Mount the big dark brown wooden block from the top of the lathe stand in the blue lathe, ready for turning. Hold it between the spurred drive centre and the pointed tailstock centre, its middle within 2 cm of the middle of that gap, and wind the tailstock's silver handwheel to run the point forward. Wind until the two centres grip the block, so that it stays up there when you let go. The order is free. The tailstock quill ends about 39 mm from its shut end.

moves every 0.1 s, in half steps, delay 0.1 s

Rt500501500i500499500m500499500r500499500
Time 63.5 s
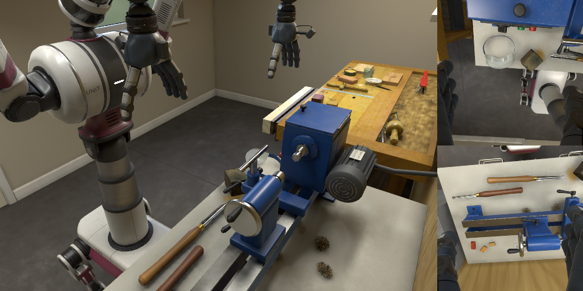C531 R465559408500600500558500581126t500425645i523573647m500573647r477573647e387498394 L554571504500600500442500419126t500576645i523426647m500426647r477426647e476496509

Rt500495497i500498500m500498500r500498500
Rt500508503i500486504m500486504r500486504
Rt500511504i500486504m500486504r500486504
Rt500513505i500486504m500486504r500486504
Rt500510503i500486503m500486503r500486503
Rt500507501i500485502m500489501r500489501
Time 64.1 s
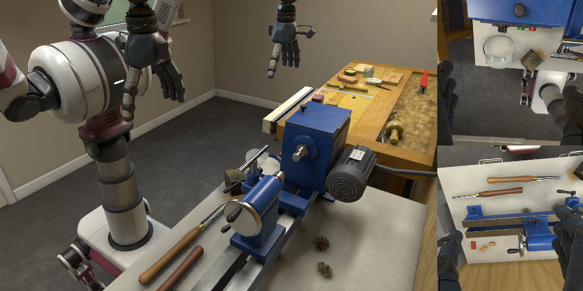C531 R465559408500600500558500581108t500434648i523559651m500559651r477559651e387498394 L554571504500600500442500419126t500576645i523426647m500426647r477426647e476496509

Rt500505501i500485502m500492501r500492501
Rt500505501i500485501m500494500r500494500
Rt500507501i500485500m500494500r500494500
Ri500485499
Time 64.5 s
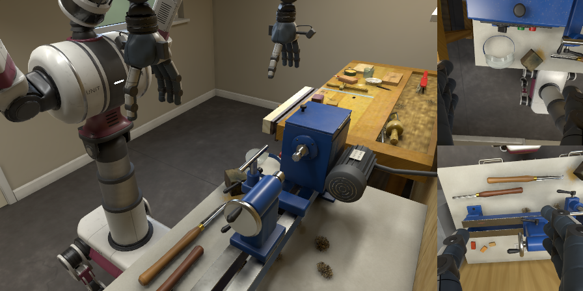C531 R465559408500600500558500581092t500439649i523542653m500549652r477549652e387498394 L554571504500600500442500419126t500576645i523426647m500426647r477426647e476496509

Rt500506500i500486499m500496499r500496499
Rt500507500i500486498m500496499r500496499
Rt500507500i500486498m500496499r500496499
R501504497501502497500t500508499i500486497m500496499r500496499 L498506501500504500500
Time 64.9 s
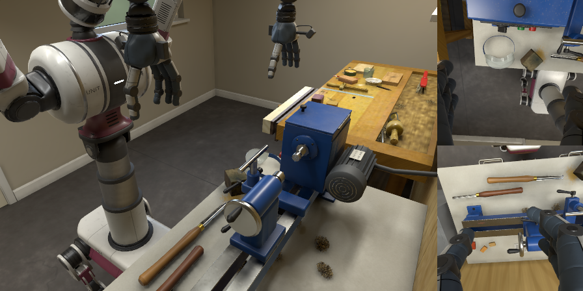C531 R465559408500600500558500581079t500447650i523525651m500543651r477543651e387498394 L554571504500600500442500419126t500576645i523426647m500426647r477426647e476496509

R505508496503504495500t500508499i500486497m500496499r500496499 L494516502498508501500
R508514493504508492500t500508499i500487496m500496499r500496499 L490528503496516501500
R510520491505510490500t500508498i500487495m500496498r500496498 L489540504496522499500
R513524487508512487500t500508498i500487495m500496499r500496499 L484548503494528500500
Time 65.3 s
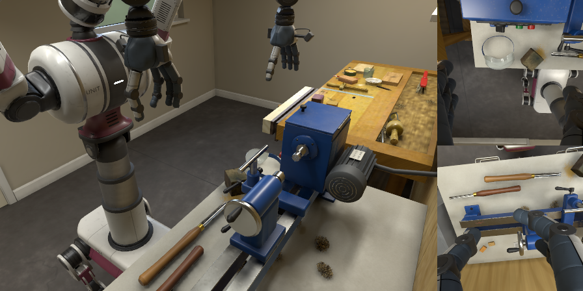C531 R467561407504600502562496579065t500455649i523509648m500538650r477538650e386499392 L552575505499600498435498424126t500576645i523426647m500426647r477426647e476496511

R514526485509516482500t500508497i500487494m500496498r500496498 L482552502494534502500
R513528483508518480500t500508497i500489494m500496498r500496498 L482554502494536502500
R514528485508518480500m500496498r500496498 L481556500492538501500
R514530485510518480500i500495496m500497499r500497499 L482554502492538501500
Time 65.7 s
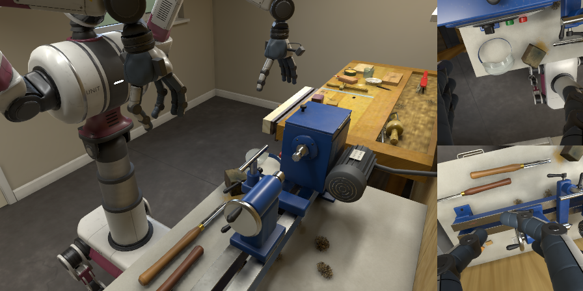C531 R470567404517598507569483570051t500465646i523495641m500533647r477533647e381502387 L548587505498600494418495443126t500576645i523426647m500426647r477426647e478495517

R516530484510518480500t500502499i500496496 L482552504492536501500
R514530485510520480500 L484550503492536502500
R515528487512520479500i500497497 L487550504494538502500
R514526485512518479500i500498497 L488550508494538500500
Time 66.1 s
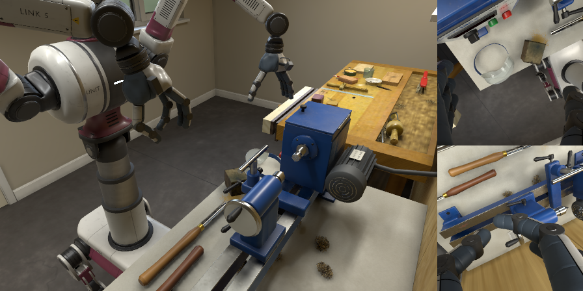C531 R474573401533594511575467558046t500467645i523491637m500531647r477531647e376505383 L545598505494599490406491468126t500576645i523426647m500426647r477426647e484496524

R514528485510518480500i500498497 L488550508492536501500
R512528486510520478500i500498497 L490550507492536501500
R513526487510520478500i500498496 L491552511492536502500
R513526487510520480500 L491550511492538502500
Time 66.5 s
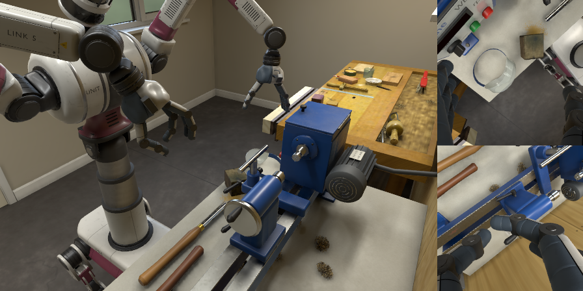C531 R477579398549586513575451543046t500467645i523488633m500531647r477531647e372507380 L542609507490599486401490496126t500576645i523426647m500426647r477426647e491500531

R515526487510520480500i500498496 L492550509494538500500
R513526487510520480500i500498496 L494550508494536500500
R513526487510520480500i500498496 L492550509492536501500
R513528489510520480500i500499496 L492550509492536501500
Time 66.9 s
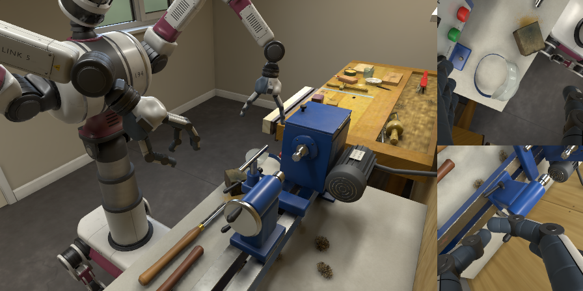C531 R480584395563577511572437528046t500467645i523486628m500531647r477531647e372505382 L540620509485598484404489524126t500576645i523426647m500426647r477426647e498506538

R513528489510518480500i500499496 L492548507492536502500
R515528487510518480500i500499496 L492548502494538502500
R515528487510520480500i500498496 L491548499494538500500
R515526487510520480500i500498496e576470566 L489548497492536501500
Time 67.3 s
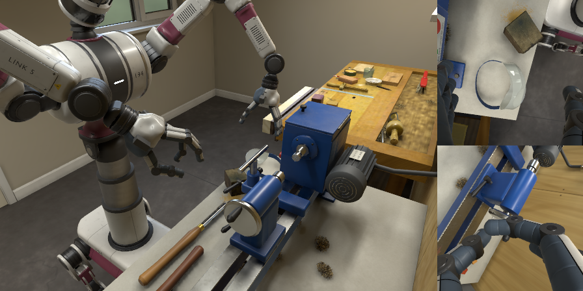C531 R484590393575566507565425513046t500467645i523484624m500531647r477531647e382499391 L538630510480597484414490551126t500576645i523426647m500426647r477426647e505514542

R515526489510520478500i500499496e578486553 L487548498492536502500
R517528486510520478500i500499496e573504531 L487546492492538501500
R516532484510520480500 L485546486492536501500
R516530484510520480500i500500498 L482544483494536500500
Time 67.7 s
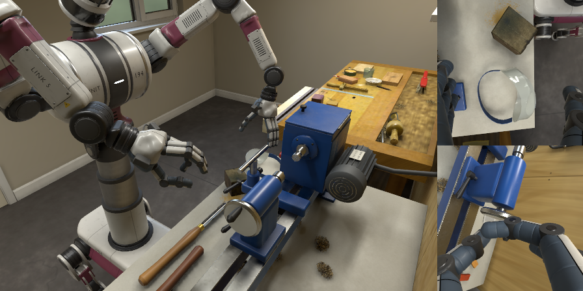C531 R487596390584553500553416498046t500467645i523482619m500531647r477531647e397499398 L536640509474595485432493573126t500576645i523426647m500426647r477426647e511522543

R517530486510520480500i500500499 L481542479494536500500
R518530486508518480500 L479540475492538502500
R518530486508516480500 L476540472492536502500
R518528486507516483500 L475538468494532500500
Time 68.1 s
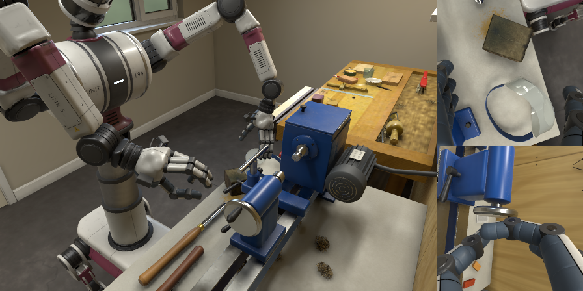C531 R491602386591541491540409485046t500467645i523482617m500531647r477531647e407507394 L531650504469594488455497589126t500576645i523426647m500426647r477426647e515530540

R517526486506514487500 L474536466494528500500
R517522486504508492500 L476534470496518501500
R517516488 L481530479
R513510489 L487520487
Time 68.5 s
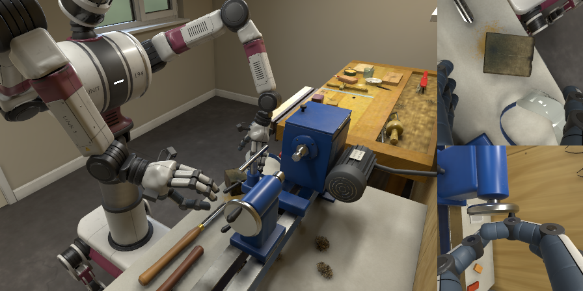C531 R495607383593534485531407478046t500467645i523482617m500531647r477531647e413513391 L526657497467594490471499596126t500576645i523426647m500426647r477426647e518535534

hold
hold
R502500499 L500500500t500499500i500501500m500501500r500501500
R511504494 L497510499t500495500i500505500m500505500r500505500
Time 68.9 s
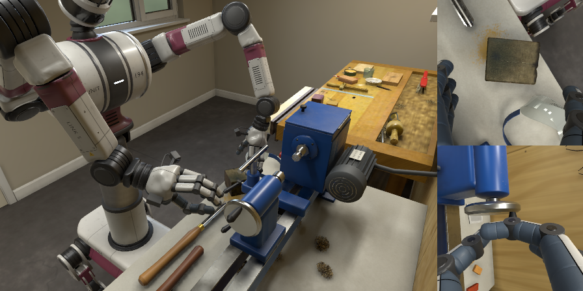C531 R496608382593534485531407478046t500467645i523482617m500531647r477531647e413514391 L525659496467594490470500595126t500576645i523426647m500426647r477426647e518536534

R522510489 L492524496
R532514481 L486536496500502500500t500495500i500505500m500505500r500505500
R539518477 L482546495t500496500i500504500m500504500r500504500
R540520475 L481550493t500496500i500505500m500505500r500505500
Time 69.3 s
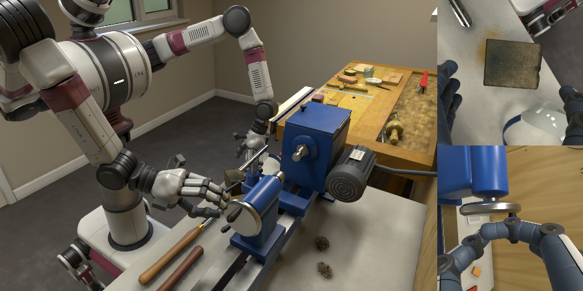C531 R501611379593534485531407478046t500467645i523482617m500531647r477531647e416518390 L523665496467594490471500596121t500570645i523432647m500432647r477432647e519541531

R538518475 L481550493i500504500m500504500r500504500
R531514479 L483542493t500497500i500504500m500504500r500504500
R522510484 L486534496t500497500i500504500m500504500r500504500
R512504492 L491528497i500504500m500504500r500504500
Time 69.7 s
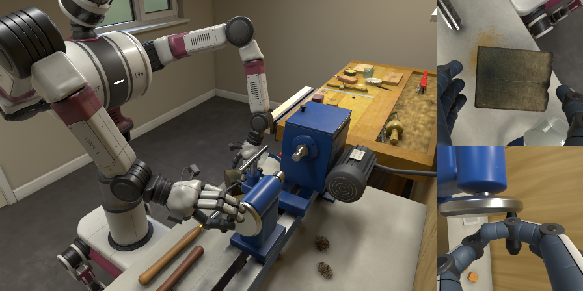C531 R509614374593534486531407478046t500467645i523482617m500531647r477531647e419524388 L519675494467594491471499596112t500566645i523437647m500437647r477437647e521548528

R503502497 L491522497t500497500i500504500m500504500r500504500
L495514497t500497500i500504500m500504500r500504500
Lt500496500i500504500m500504500r500504500
Ri500500501 Li500504500m500504500r500504500
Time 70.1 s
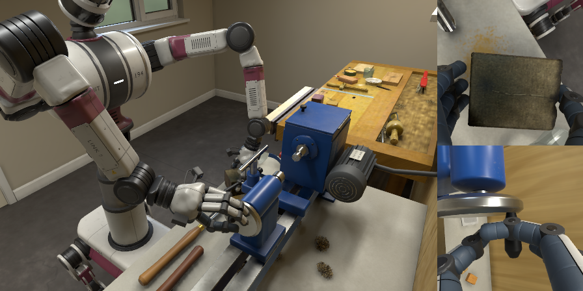C531 R510614374593534486531407478046t500467645i523482617m500531647r477531647e420524388 L517679494467594490471500596104t500563646i523442647m500442647r477442647e521551527

Lt500496500i500504500m500504500r500504500
Li500504500m500504500r500504500
Rt500503500m500497500r500497500 Lt500496500i500504500m500504500r500504500
Rt500511502m500494502r500494502 Lt500496499i500504500m500504500r500504500
Lt500496499i500505500m500505500r500505500
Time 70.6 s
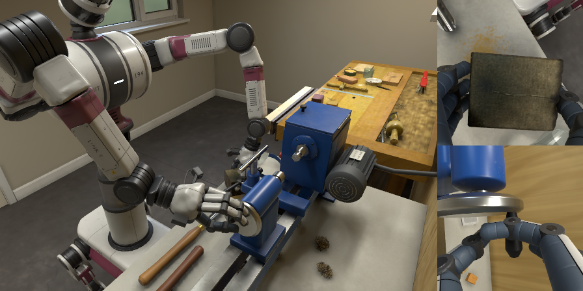C531 R510614374593534485531407478042t500470645i523482618m500529647r477529647e420524388 L517679494467594490471500596092t500558645i523448647m500448647r477448647e521551527

Rt500511502i500500499m500494502r500494502 Lt500496500i500505500m500505500r500505500
Rt500514499m500492500r500492500 Lt500501500i500505500m500505500r500505500
Rt500514498m500491499r500491499 Li500505500m500505500r500505500
Rm500490499r500490499 Li500505500m500505500r500505500
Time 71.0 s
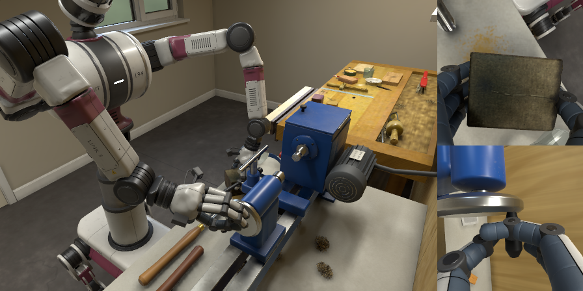C531 R510614374593534485531407478020t500484646i523482617m500521649r477521649e420524388 L517679494467594490471500596087t500557645i523453647m500453647r477453647e521551527

Rm500491499r500491499 Li500505500m500500499r500499500
Ri500500502m500491499r500491499 Lt500489500i500502500m500502500r500502500
Rm500492499r500492499 Lt500478500i500506500m500506500r500507500
Ri500500503m500495499r500495499 Lt500469498i500511499m500513499r500513499
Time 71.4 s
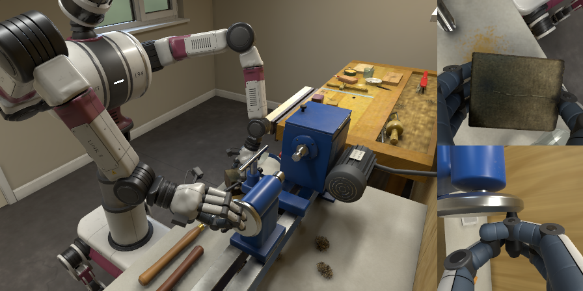C531 R510614374593534485531407478003t500490645i523482618m500511647r477511647e420524388 L517679494467594490471500596084t500555645i523454647m500453646r477453647e521551527

Li500513499m500514499r500514499
Ri500501501 Lt500472498i500516499m500517499r500517499
Ri500502500m500498499
Ri500502498m500497498 L500490500
Ri500503498m500496498 L498474501
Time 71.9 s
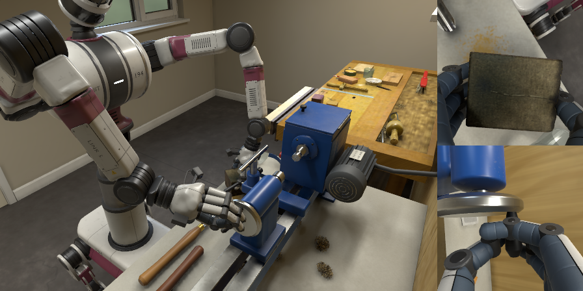C531 R510615374593534485531407478001t500490645i523482617m500508647r477508647e419524388 L517678494467594490471500596082t500553645i523454647m500454646r477453647e521550527

L496454501
Ri500502501 L498436501
Ri500501503 L498420501500496500500
Ri500499502 L497408499500492500500
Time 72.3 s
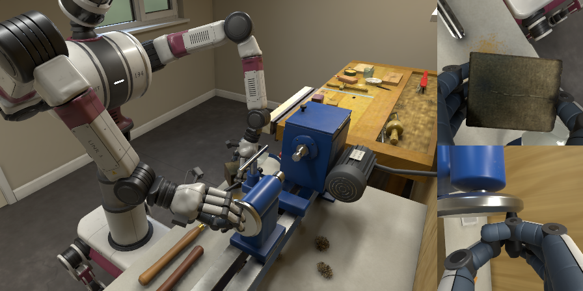C531 R510614374593534485531407478000t500490645i523484616m500508646r477508647e420524388 L517665494468594490470500595082t500553645i523454647m500454646r477453647e518539530

L498400494500486500500
L498398488501484502500
L497398484501482502500
L498400480500480500500
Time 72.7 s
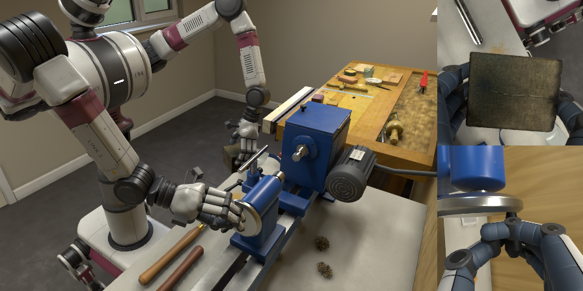C531 R510614374593534486531407478000t500490645i523483617m500508646r477508647e419524388 L516644492469594486459500591082t500553645i523454647m500454646r477453647e510521535

L500402475500480500500
L502402468501480502500
L504406459501478502500
L507410449501478502500
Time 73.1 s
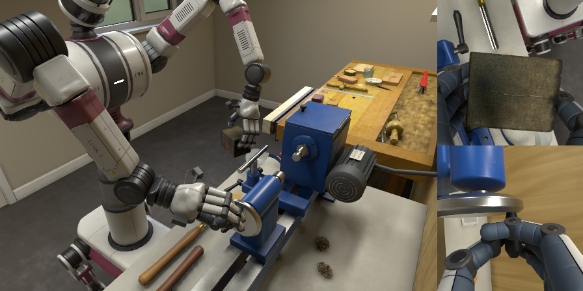C531 R510614374593534485531407478000t500490645i523483617m500508646r477508647e419524388 L516623485472594481445500584082t500553645i523454647m500454646r477453647e500508536

L513418441500476500500
L518426433500476500500
L524440425500476500500
L533452418500476500500
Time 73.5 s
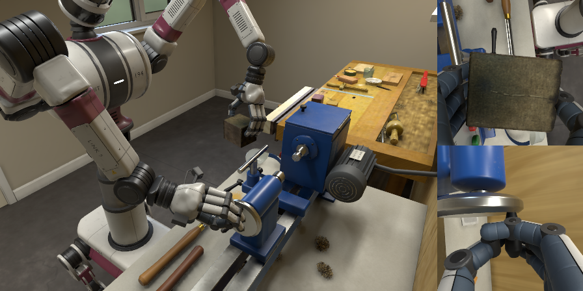C531 R510614374593534485531407478000t500490645i523483617m500508646r477508647e420524388 L520607471476594477431500573082t500553645i523454647m500454646r477453647e493502530

L542468415498478501500
L549482417498480501500
L549494430498482501500
L547500443500486500500
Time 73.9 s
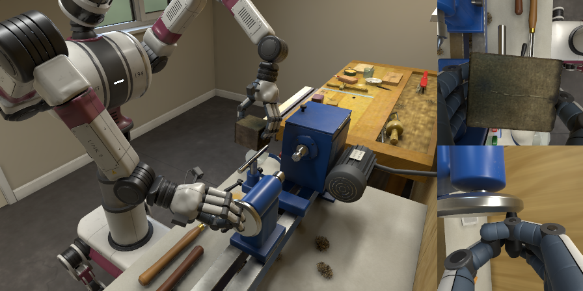C531 R510614374593534485531407478000t500490645i523483617m500508646r477508647e419524388 L530603454479594473421499561082t500553645i523454647m500454646r477453647e495506518

Ri500499500m500501500 L540502460499492498500
Ri500499501m500501501 L529502474
L517502486
Ri500499501m500500501
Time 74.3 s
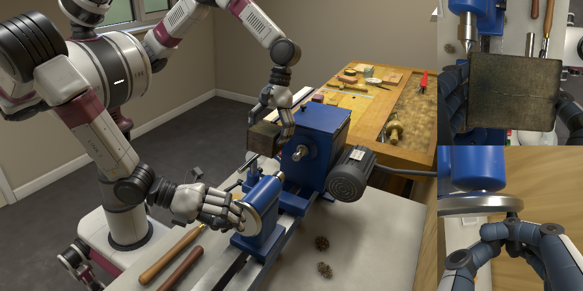C531 R510615374593534485531407478001t500490645i523482617m500509647r477508647e420524388 L536604447480594473419500558082t500553645i523454647m500454646r477453647e497511512

Rm500498500 L502498499
Ri500500501
Ri500501500m500499499
Ri500502500m500499498 L507506496
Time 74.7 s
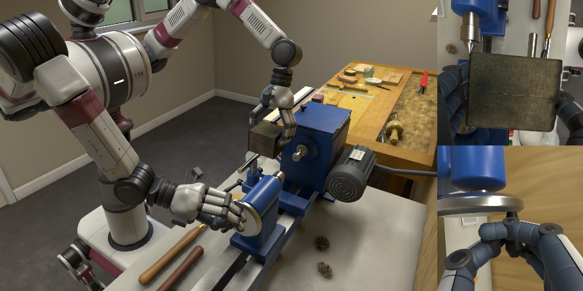C531 R510614374593534485531407478001t500490645i523481618m500508647r477508647e420524388 L537603447480594472419500558082t500553645i523454647m500454646r477453647e497511512

Ri500503500m500498498 L517514486500498500500
Ri500503500m500498498 L529524478
Ri500503501 L537532471499498498500
Ri500503502m500497499 L541538470499496498500
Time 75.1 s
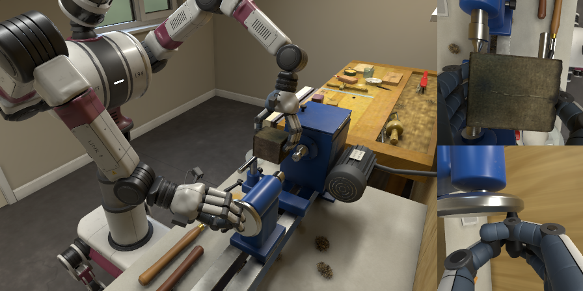C531 R510615374593534485531407478000t500490645i523483616m500508646r477508647e420524388 L542608443481594472418500558082t500553645i523454647m500454646r477453647e501518507

Ri500502504m500497500 L543538469
Ri500501504 L536534474
L527530481
L522522489
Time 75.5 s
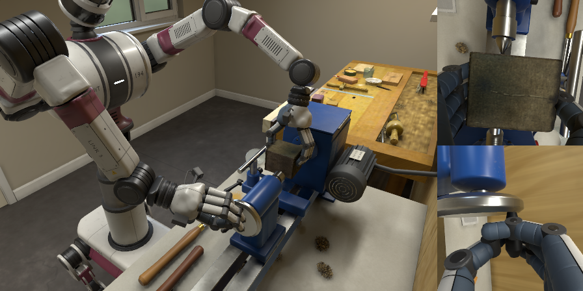C531 R510614374593534485531407478000t500490645i523483618m500508647r477508647e419524388 L550616437481594472417500556082t500553645i523454647m500454646r477453647e505530501

L517516494
L516510503
L514506510
L510502511499498498500
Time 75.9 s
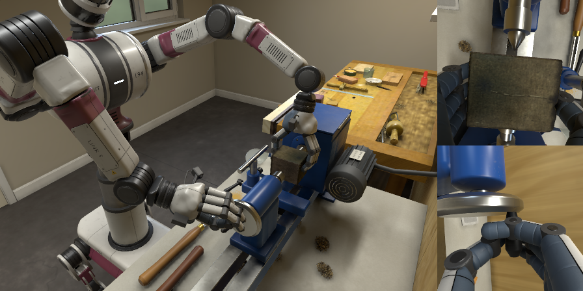C531 R510614374593534486531407478000t500490645i523483619m500508647r477508647e419524388 L553619438482594472417501556082t500553645i523454647m500454646r477453647e507534501

hold
hold
R519504488
R536512474
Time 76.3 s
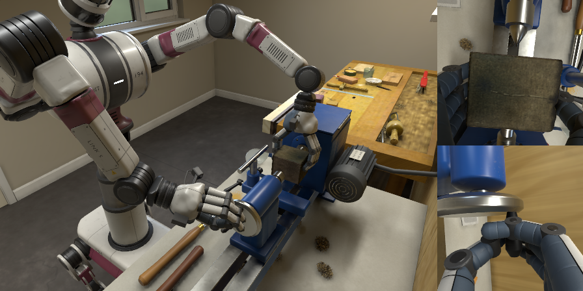C531 R511615373593534486531407478000t500490645i523484619m500508647r477508647e420525388 L553619438483594471417502556082t500553645i523454647m500454646r477453647e507533501

R541534470i500498497m500500499
R534556476i500496495m500502499
R514566491i500494493m500503500 L503498501
R494568506i500494494m500502501
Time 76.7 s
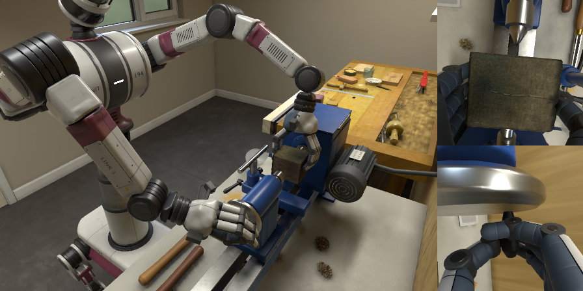C531 R517625368593534486531407478001t500489645i523482616m500508646r477508647e425535385 L554619438483594471417502556082t500553645i523454647m500454646r477453647e507533501

R471558520t500503500m500500501
R455542531t500502500i500498501
R444514541t500501500i500502504m500494498
R441484544t500499500i500504505m500491497
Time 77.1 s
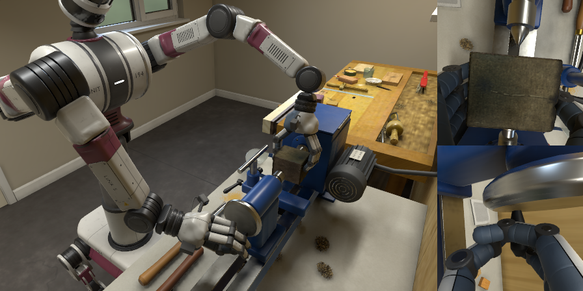C531 R509634374593534485531407478002t500491645i523478614m500511648r477508647e426539384 L554619438482594472417501556082t500553645i523454647m500454646r477453647e507533501

R451456537t500499500m500489495
R468440525i500503502m500489495
R492432507
R514430491m500494497
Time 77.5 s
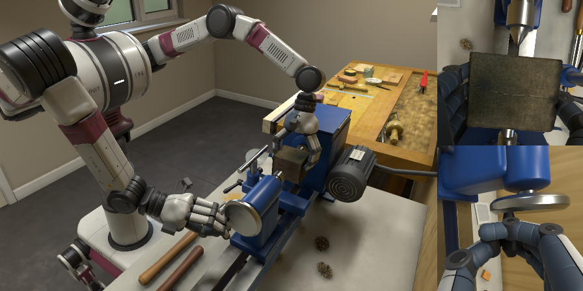C531 R502623379593534485531407478000t500488646i523482617m500504645r477508647e421527387 L554619438482594472417501556082t500553645i523454647m500454646r477453647e507533501

R534442476t500504498m500500499
R551462463t500507497m500504501
R561494455t500511496i500501502m500505502
R563526455t500512496i500501504
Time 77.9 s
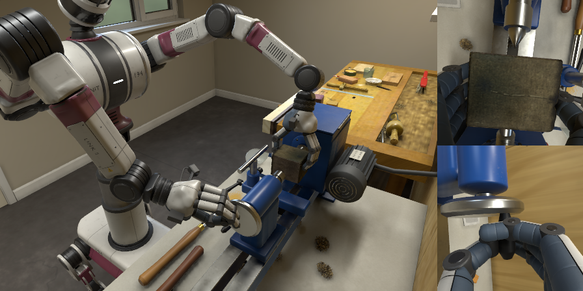C531 R511614373593534486531407478000t500490645i523483617m500506645r477508647e419525387 L553619438483594471417502556082t500553645i523454647m500454646r477453647e507533501

R546552466t500511496i500500503
R526562481i500499502
R503566497t500507498i500497500
R484568509
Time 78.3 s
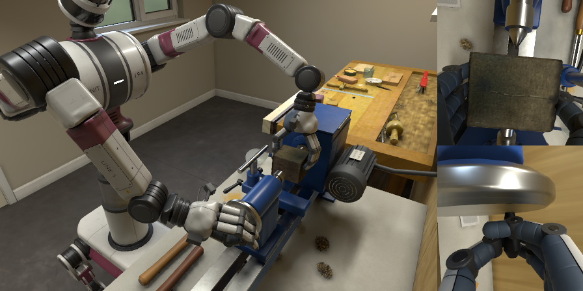C531 R516626369593534486531407478000t500493644i523484620m500509647r477508647e424537384 L553619438483594471417502556082t500553645i523454647m500454646r477453647e507533501

R466556524t500496501i500498496
R449534537i500500496m500495498
R441500544t500494501i500501497m500491497
R442472542i500501500m500489496
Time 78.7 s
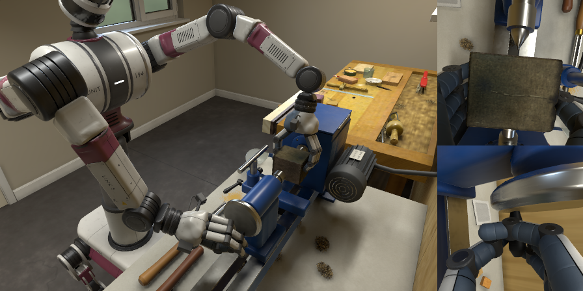C531 R507633375593534485531407478000t500491645i523481616m500509647r477508647e425538384 L554619438482594472417501556082t500553645i523454647m500454646r477453647e507533501

R459448528m500489496
R480434515
R502430499t500501500i500501502m500495497
R522434484t500503500i500500501m500499498
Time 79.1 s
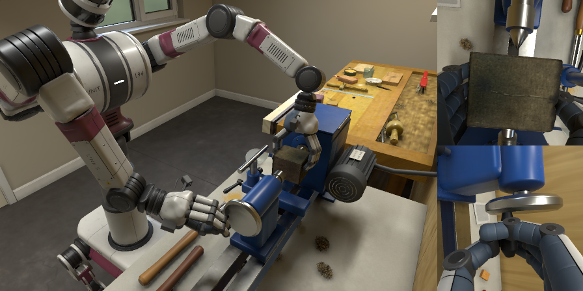C531 R502621379593534485531407478000t500488645i523482617m500503645r477508647e420526386 L554619438482594472417501556082t500553645i523454647m500454646r477453647e507533501

R545454469t500506499m500503501
R556476459t500510498m500505502
R561510455t500513496i500501504
R558540458t500512496i500500504
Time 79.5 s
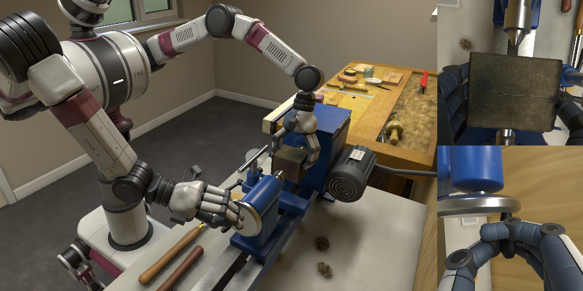C531 R512615372593534486531407478000t500491645i523483618m500507646r477508647e419526386 L553619438483594471417502556082t500553645i523454647m500454646r477453647e507533501

R538558473t500509496
R515566489t500506496i500499501
R493568504t500505495i500497498
R474564517
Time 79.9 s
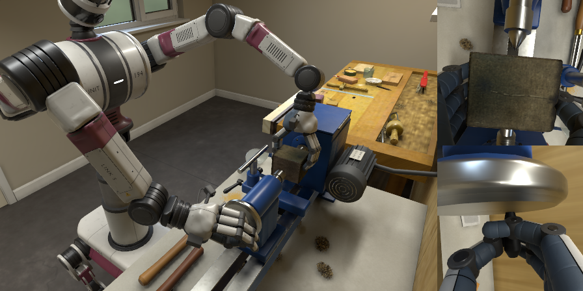C531 R516627369593534486530407478000t500494644i523483620m500509647r477508647e424538383 L553619438483594471417502556082t500553645i523454647m500454646r477453647e507533501

R457546531t500495501i500498495
R442518542m500494497
R441484544t500494503i500501498m500491496
R451460537t500498502i500501501m500489495
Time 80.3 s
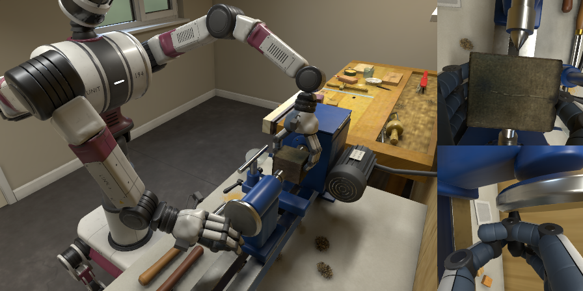C531 R506632376593534485531407478001t500490644i523481615m500509647r477508647e424537383 L554619438482594471417501556082t500553645i523454647m500454646r477453647e507533501

R471442522i500501502m500490496
R490432507
R511432490m500495498
R533440477t500504498m500501500
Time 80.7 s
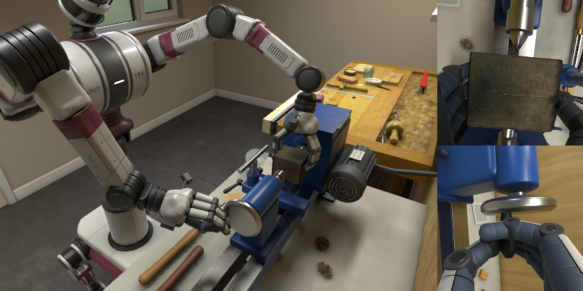C531 R503619378593534485531407478000t500488646i523482617m500503645r477508647e419525386 L554619438482594471417501556082t500553645i523454647m500454646r477453647e507533501

R552464465t500507497m500504502
R563490455t500511495i500501503m500505502
R559526456t500512495
R547550464t500511495i500500503
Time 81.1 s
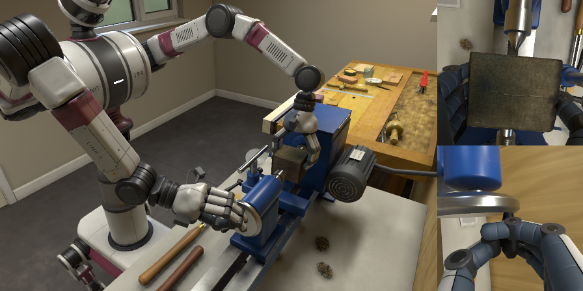C531 R514616370593534486531407478000t500491644i523483619m500507646r477508647e420528385 L554619438483594471417502556082t500553645i523454647m500454646r477453647e507533501

R526564481i500499501
R505568496t500508497i500498499
R485566511
R466558524t500497502i500497497
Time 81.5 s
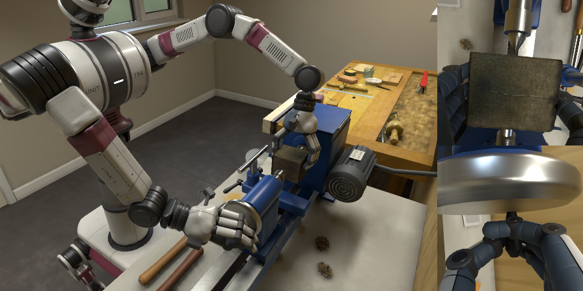C531 R515629369593534486530407478000t500495643i523483619m500511648r477508647e424539383 L553619438483594471417502556082t500553645i523454647m500454646r477453647e507533501

R449534537t500494503i500498496m500495498
R439502545t500494502i500500497m500491496e499480509
R446470541i500501500m500489496e489458510
R461450529m500489495
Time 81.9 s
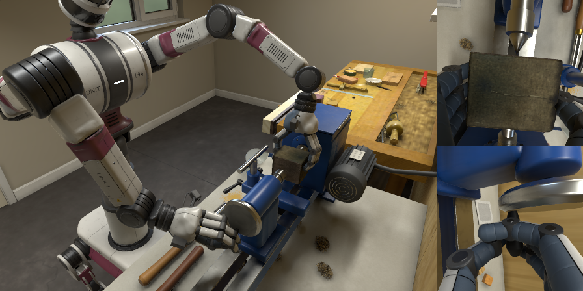C531 R505631377593534485531407478000t500491645i523481616m500507646r477508647e424536384 L554619438482594471417501556082t500553645i523454647m500454646r477453647e507533501

R482444514
R497448503m500495497
R502466499t500503499m500499499
Rt500505498m500503501
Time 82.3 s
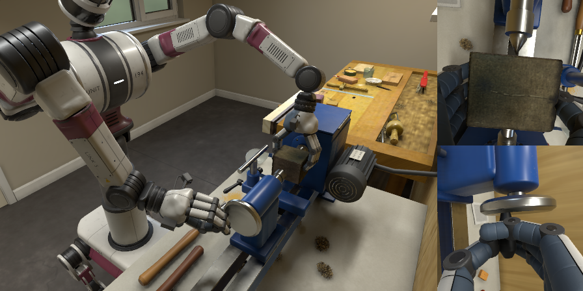C531 R502621379593534485531407478000t500488646i523482617m500503645r477508647e420527386 L554619438482594471417501556082t500553645i523454647m500454646r477453647e507533501

Rt500508497m500504501
Rt500510497m500503502
R502494499t500511496m500502501
R510478493t500511496
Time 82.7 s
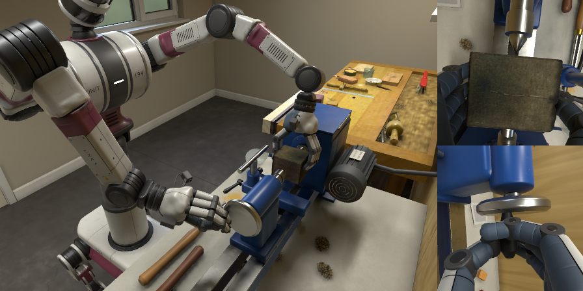C531 R502621379593534485531407478000t500491645i523483618m500507646r477508647e419527386 L554619438482594471417501556082t500553645i523454647m500454646r477453647e507533501

R522464484i500499500
R539464471i500497500
R555478461t500508495i500496499
R560508458t500507496i500494498
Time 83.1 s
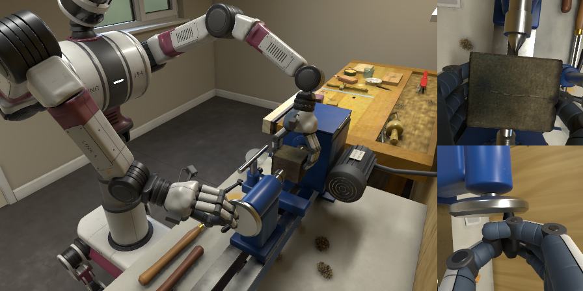C531 R509614374593534486531407478000t500493644i523482618m500509647r477508647e418524386 L553619438483594471417502556082t500553645i523454647m500454646r477453647e507533501

R553530462
R536550474
R518564486t500495502i500505502
R497570503t500494503i500506502
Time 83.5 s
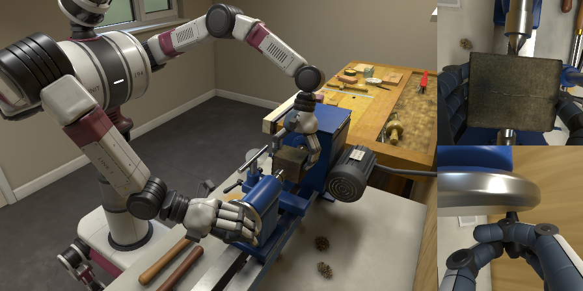C531 R517624368593534486531407478000t500494643i523477614m500509647r477508647e423536383 L553619438483594471417502556082t500553645i523454647m500454646r477453647e507533501

R476564518t500495502i500506501m500499500
R456546533t500498500i500506502m500497499
R440522542i500503502m500492497
R438492543t500501500i500500502m500489496
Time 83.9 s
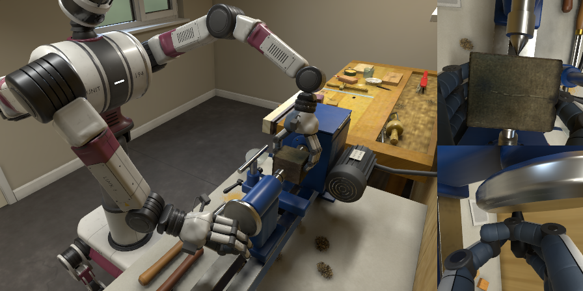C531 R510633374593534485531407478003t500490645i523484617m500511647r477508647e425540383 L554619438482594471417501556082t500553645i523454647m500454646r477453647e507533501

R447468538i500498501m500488495
R464446526m500489496
R483434514m500492497
R508432498i500499499m500496497
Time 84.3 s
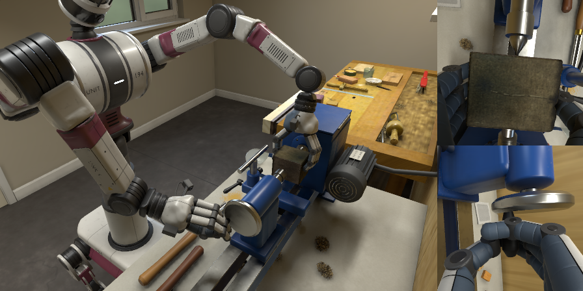C531 R502624379593534485531407478000t500488646i523483618m500504646r477508647e420529384 L554619438482594472417501556082t500553645i523454647m500454646r477453647e507533501

R527438481t500503499m500500499
R546456466t500506498m500504501
R557480456t500510496i500500502m500505502
R561516455t500512495
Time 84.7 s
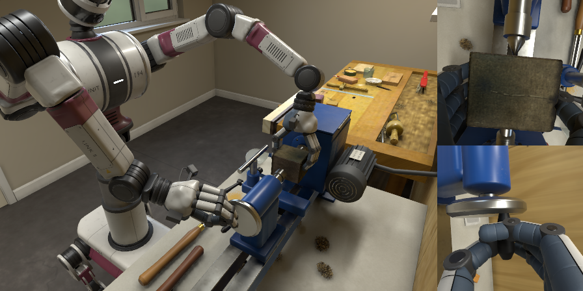C531 R510613374593534486530407478000t500489645i523483617m500506646r477508647e417524385 L553619438483594471417502556082t500553645i523454647m500454646r477453647e507533501

R555544461t500511494i500499503
R534558474i500498502
R513564489t500506496i500498501
R493566504t500505497i500497499
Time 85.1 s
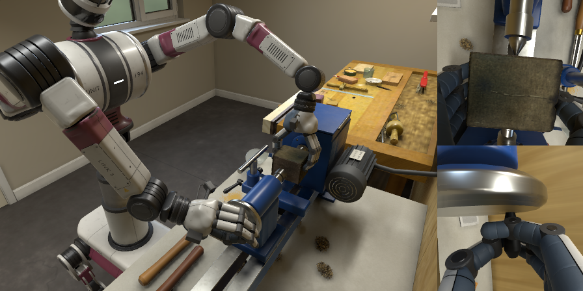C531 R517624369593534486531407478000t500493643i523482619m500509647r477508647e423536383 L553619438483594471417502556082t500553645i523454647m500454646r477453647e507533501

R474562517
R456544533t500495503i500503498m500496499
R443516544i500503499m500493498
R441484544i500502500m500490496
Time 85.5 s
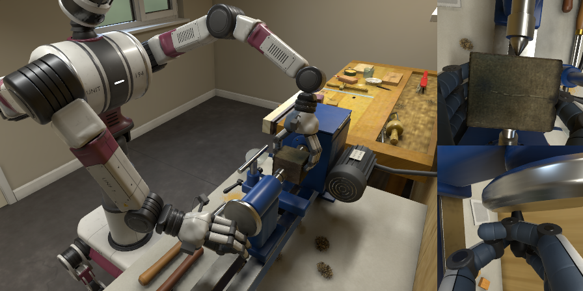C531 R509633374593534485531407478000t500493644i523482617m500510648r477508647e424540382 L554619438482594472417501556082t500553645i523454647m500454646r477453647e507533501

R450460535m500489495
R469442522
R488432508m500493496
R512432492m500496498
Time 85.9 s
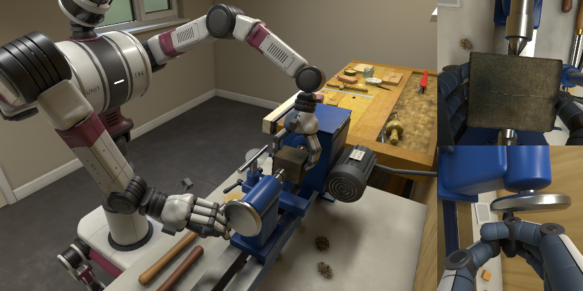C531 R502623379593534485531407478000t500488646i523482618m500504645r477508647e419528384 L554619438482594472417501556082t500553645i523454647m500454646r477453647e507533501

R531442478t500504499m500501500
R548462466t500507498m500504502
R561486455t500511496
R562522457t500512495i500500503m500504502
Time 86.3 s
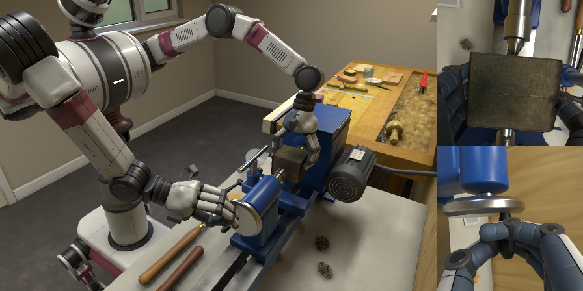C531 R510614373593534486531407478000t500490645i523483617m500506646r477508647e417525385 L553619438483594471417502556082t500553645i523454647m500454646r477453647e507533501

R550546465t500511494
R529560480
R508564493t500507496i500498500
R487566506t500504497i500497498
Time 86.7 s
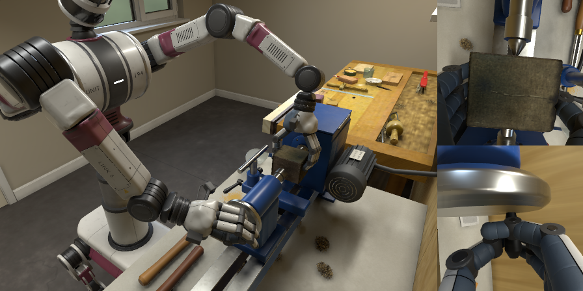C531 R517625369593534486531407478000t500494643i523482618m500510647r477508647e423537382 L553619438483594471417502556082t500553645i523454647m500454646r477453647e507533501

R471560520
R452538534t500494503i500501499m500494497
R439510545m500491496
R442478542t500493504m500489495
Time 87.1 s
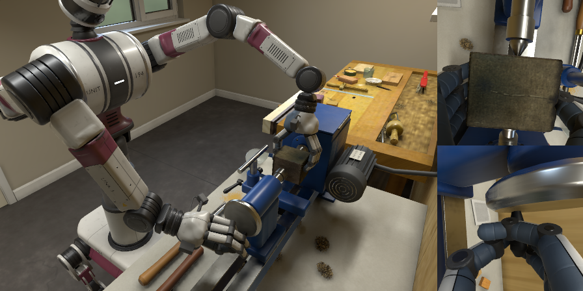C531 R508633375593534485531407478000t500493644i523481617m500510647r477508647e424540382 L554619438482594472417501556082t500553645i523454647m500454646r477453647e507533501

R454456534t500493504m500488495
R473440519t500497502i500501501
R492432507t500500501m500493497
R515434489t500503499m500497499
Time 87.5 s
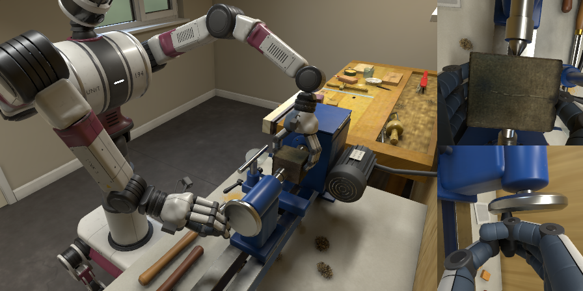C531 R502622379593534485531407478000t500486647i523482617m500502645r477508647e418528384 L554619438482594472417501556082t500553645i523454647m500454646r477453647e507533501

R536444476t500507496m500503501
R552468465t500511493m500506502
R561494455t500513493
R556528459t500512493i500499502
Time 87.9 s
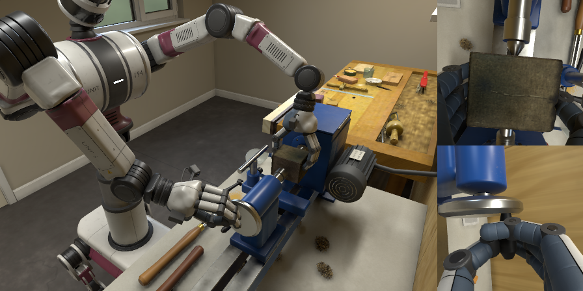C531 R511614373593534486531407478000t500491644i523483618m500507646r477508647e417526384 L553619438483594471417502556082t500553645i523454647m500454646r477453647e507533501

R544548467t500510495i500498501
R526552481t500508497i500497500 L503500501500500500500
R511550490t500505500i500497500
R504548494t500500503i500499501
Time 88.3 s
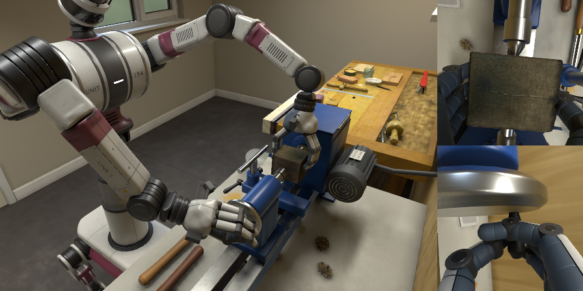C531 R517624369593534486531407478000t500496642i523479615m500511647r477508647e422536382 L553619438482594471417502556082t500553645i523454647m500454647r477453647e508534501

R498542501t500496503i500503504m500496499
R493538504t500494503i500507505m500490498
R490536507i500506503m500487497
Ri500506500
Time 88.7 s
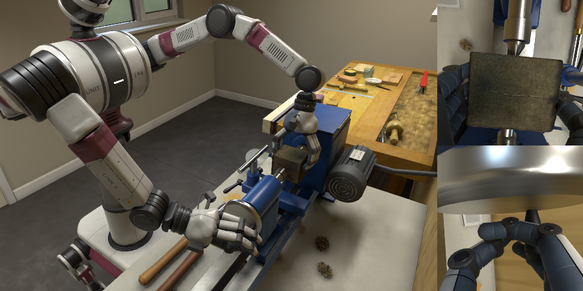C531 R517629369593533485530407479014t500493645i523483619m500524650r477508647e424540381 L554619438482594471417502556082t500553645i523454647m500454647r477453647e508533501

Rt500498500i500505500
R491520505i500503499
hold
Rt500489500i500496501m500502500r500506499
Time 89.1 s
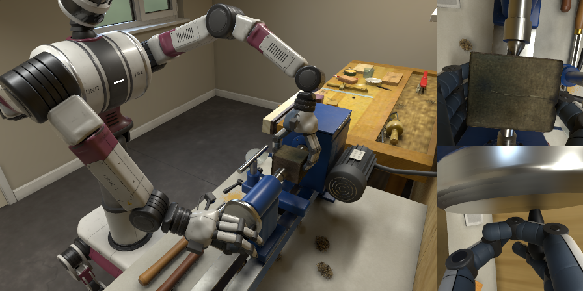C531 R517629369593534485530407479017t500491645i523485616m500526650r477508647e424540381 L554619438482594471417502556082t500553645i523454647m500454647r477453647e508533501

Ri500494499m500514501
Rt500489500i500494500m500514502r500508501
R495510504t500487500i500498500m500514500r500510502
Rt500487500i500501501m500514499r500511502
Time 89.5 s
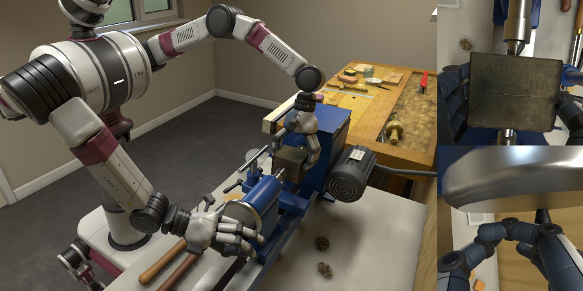C531 R516631369593535486531407478047t500480645i523480617m500544652r477516647e424541381 L554619438482594471417501556082t500553645i523454647m500454647r477453647e507533501

Rt500489500m500510498r500510501
R498502501i500502500m500507498r500509501
Rm500501498r500510500 Lt500471498m500516498
Rr500509500
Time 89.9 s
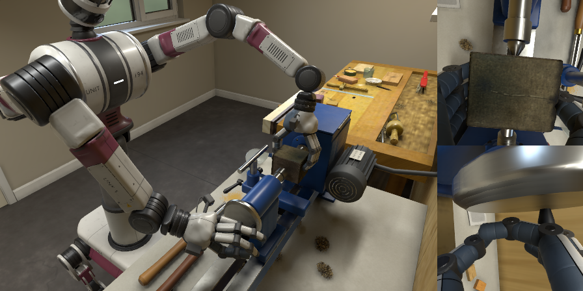C531 R516632369593534485531407478066t500469645i523482617m500553650r477527648e424542381 L554619438482594471417501556082t500553645i523454647m500454647r477453647e507533501

Rm500499499r500509500
Rm500498499r500510500
Rm500498499r500509499
Rm500498499r500509499
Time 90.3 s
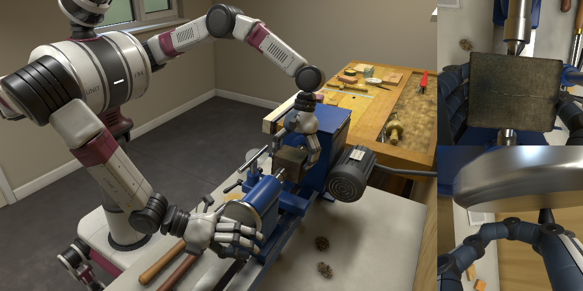C531 R516632369593534485531407478064t500469645i523482617m500551648r477538648e424542381 L554619438482594471417501556082t500553645i523454647m500454646r477453647e508533501

R500498500m500498499r500509499 Lt500478499i500512499m500512499r500512499
R492490502m500498499r500507499 Lt500493501i500504500m500504500r500504500
R483480507m500498499 Lt500501500i500499500m500499500r500499500
R474468510 Lt500502500i500498500m500498500r500498500
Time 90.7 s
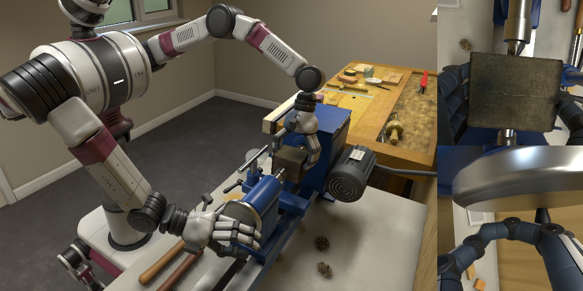C531 R514629370593534485531407478062t500469645i523482617m500548647r477547647e423539381 L554619438482594471417501556084t500555645i523454647m500453646r477453647e507533501

R466462511 Lt500502500i500496500m500496500r500496500
R456462514 Lt500503500i500495500m500496500r500496500
R450468514 Lt500510500i500487500m500487500r500488500
R445474513 L501488502t500514500i500486500m500486500r500486500
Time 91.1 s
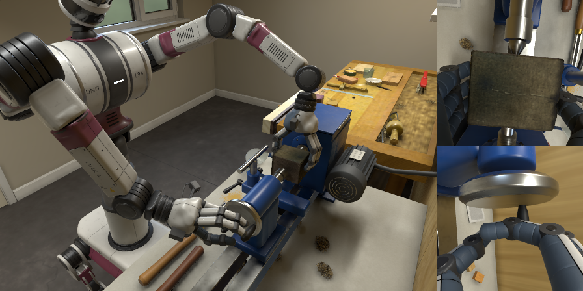C531 R505622373593534485531407478061t500469645i523482617m500548647r477548647e417530381 L554619438482594471417501556094t500559645i523448647m500448647r477448647e507533501

R443476512 L501472504t500510500i500487500m500487500r500487500
R445478511 L504460505t500504500
R449480512 L502452508
R461486510 L500440515t500499500
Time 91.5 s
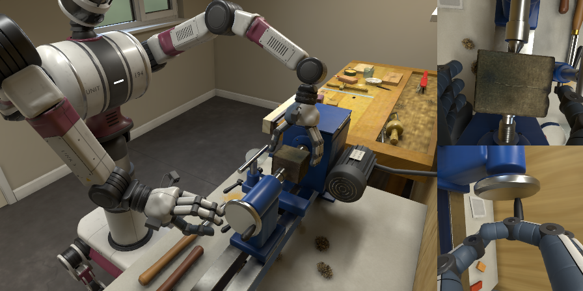C531 R493617375593534485531407478061t500469645i523482617m500548647r477548647e409523380 L554611439483594471417502556115t500568645i523435647m500435647r477435647e506529503

R472490505 L491434526m500499500
R484494503 L474440542
L458452553
L455466556
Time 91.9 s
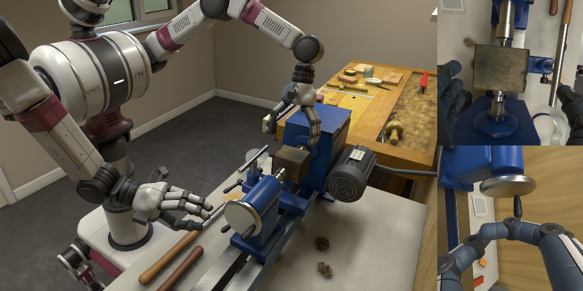C531 R489615376593534485531407478061t500469645i523482617m500548647r477548647e407521380 L549599448483594471417502556115t500567645i523435647m500434647r477435647e501516511

L461476548
L469484535
L478488524
L489494512
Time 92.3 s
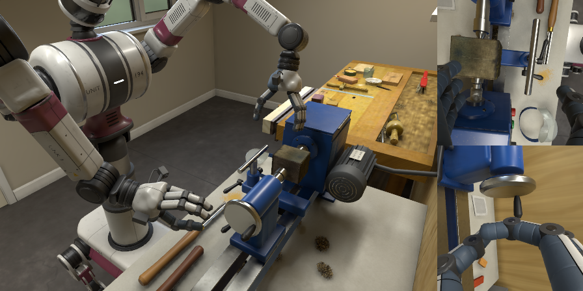C531 R489615376593534485531407478061t500469645i523482617m500548647r477548647e407521380 L542595456483594471417502556116t500568645i523435647m500434647r477435647e497508519

hold
hold
hold
L500500500
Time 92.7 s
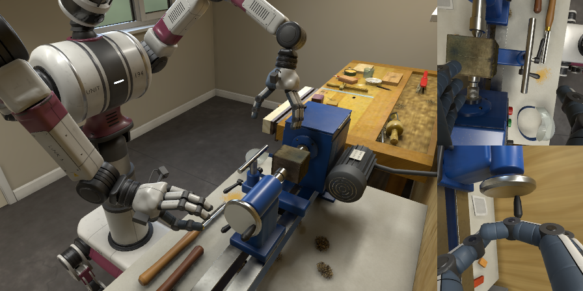C531 R489615376593534485531407478061t500469645i523482617m500548647r477548647e407521380 L542594456482594471417501556116t500568645i523435647m500434647r477435647e496507520

hold
hold
hold
hold
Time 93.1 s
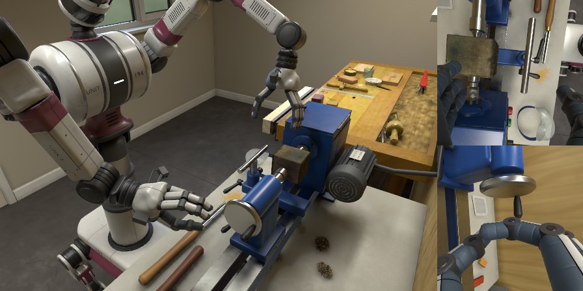C531 R489615376593534485531407478061t500469645i523482617m500548647r477548647e407521380 L542594456482594472417501556116t500568645i523435647m500434647r477435647e496507519

hold
hold
hold
hold
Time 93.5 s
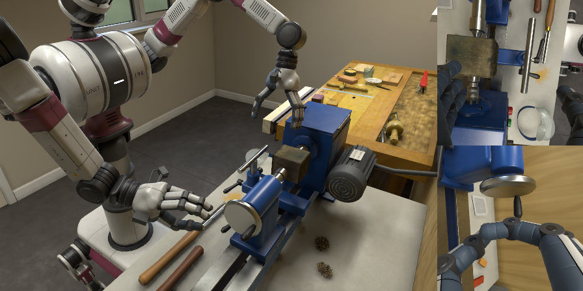C531 R489615376593534485531407478061t500469645i523482617m500548647r477548647e407521380 L542594456482594472417501556116t500568645i523435647m500434647r477435647e496507519

done
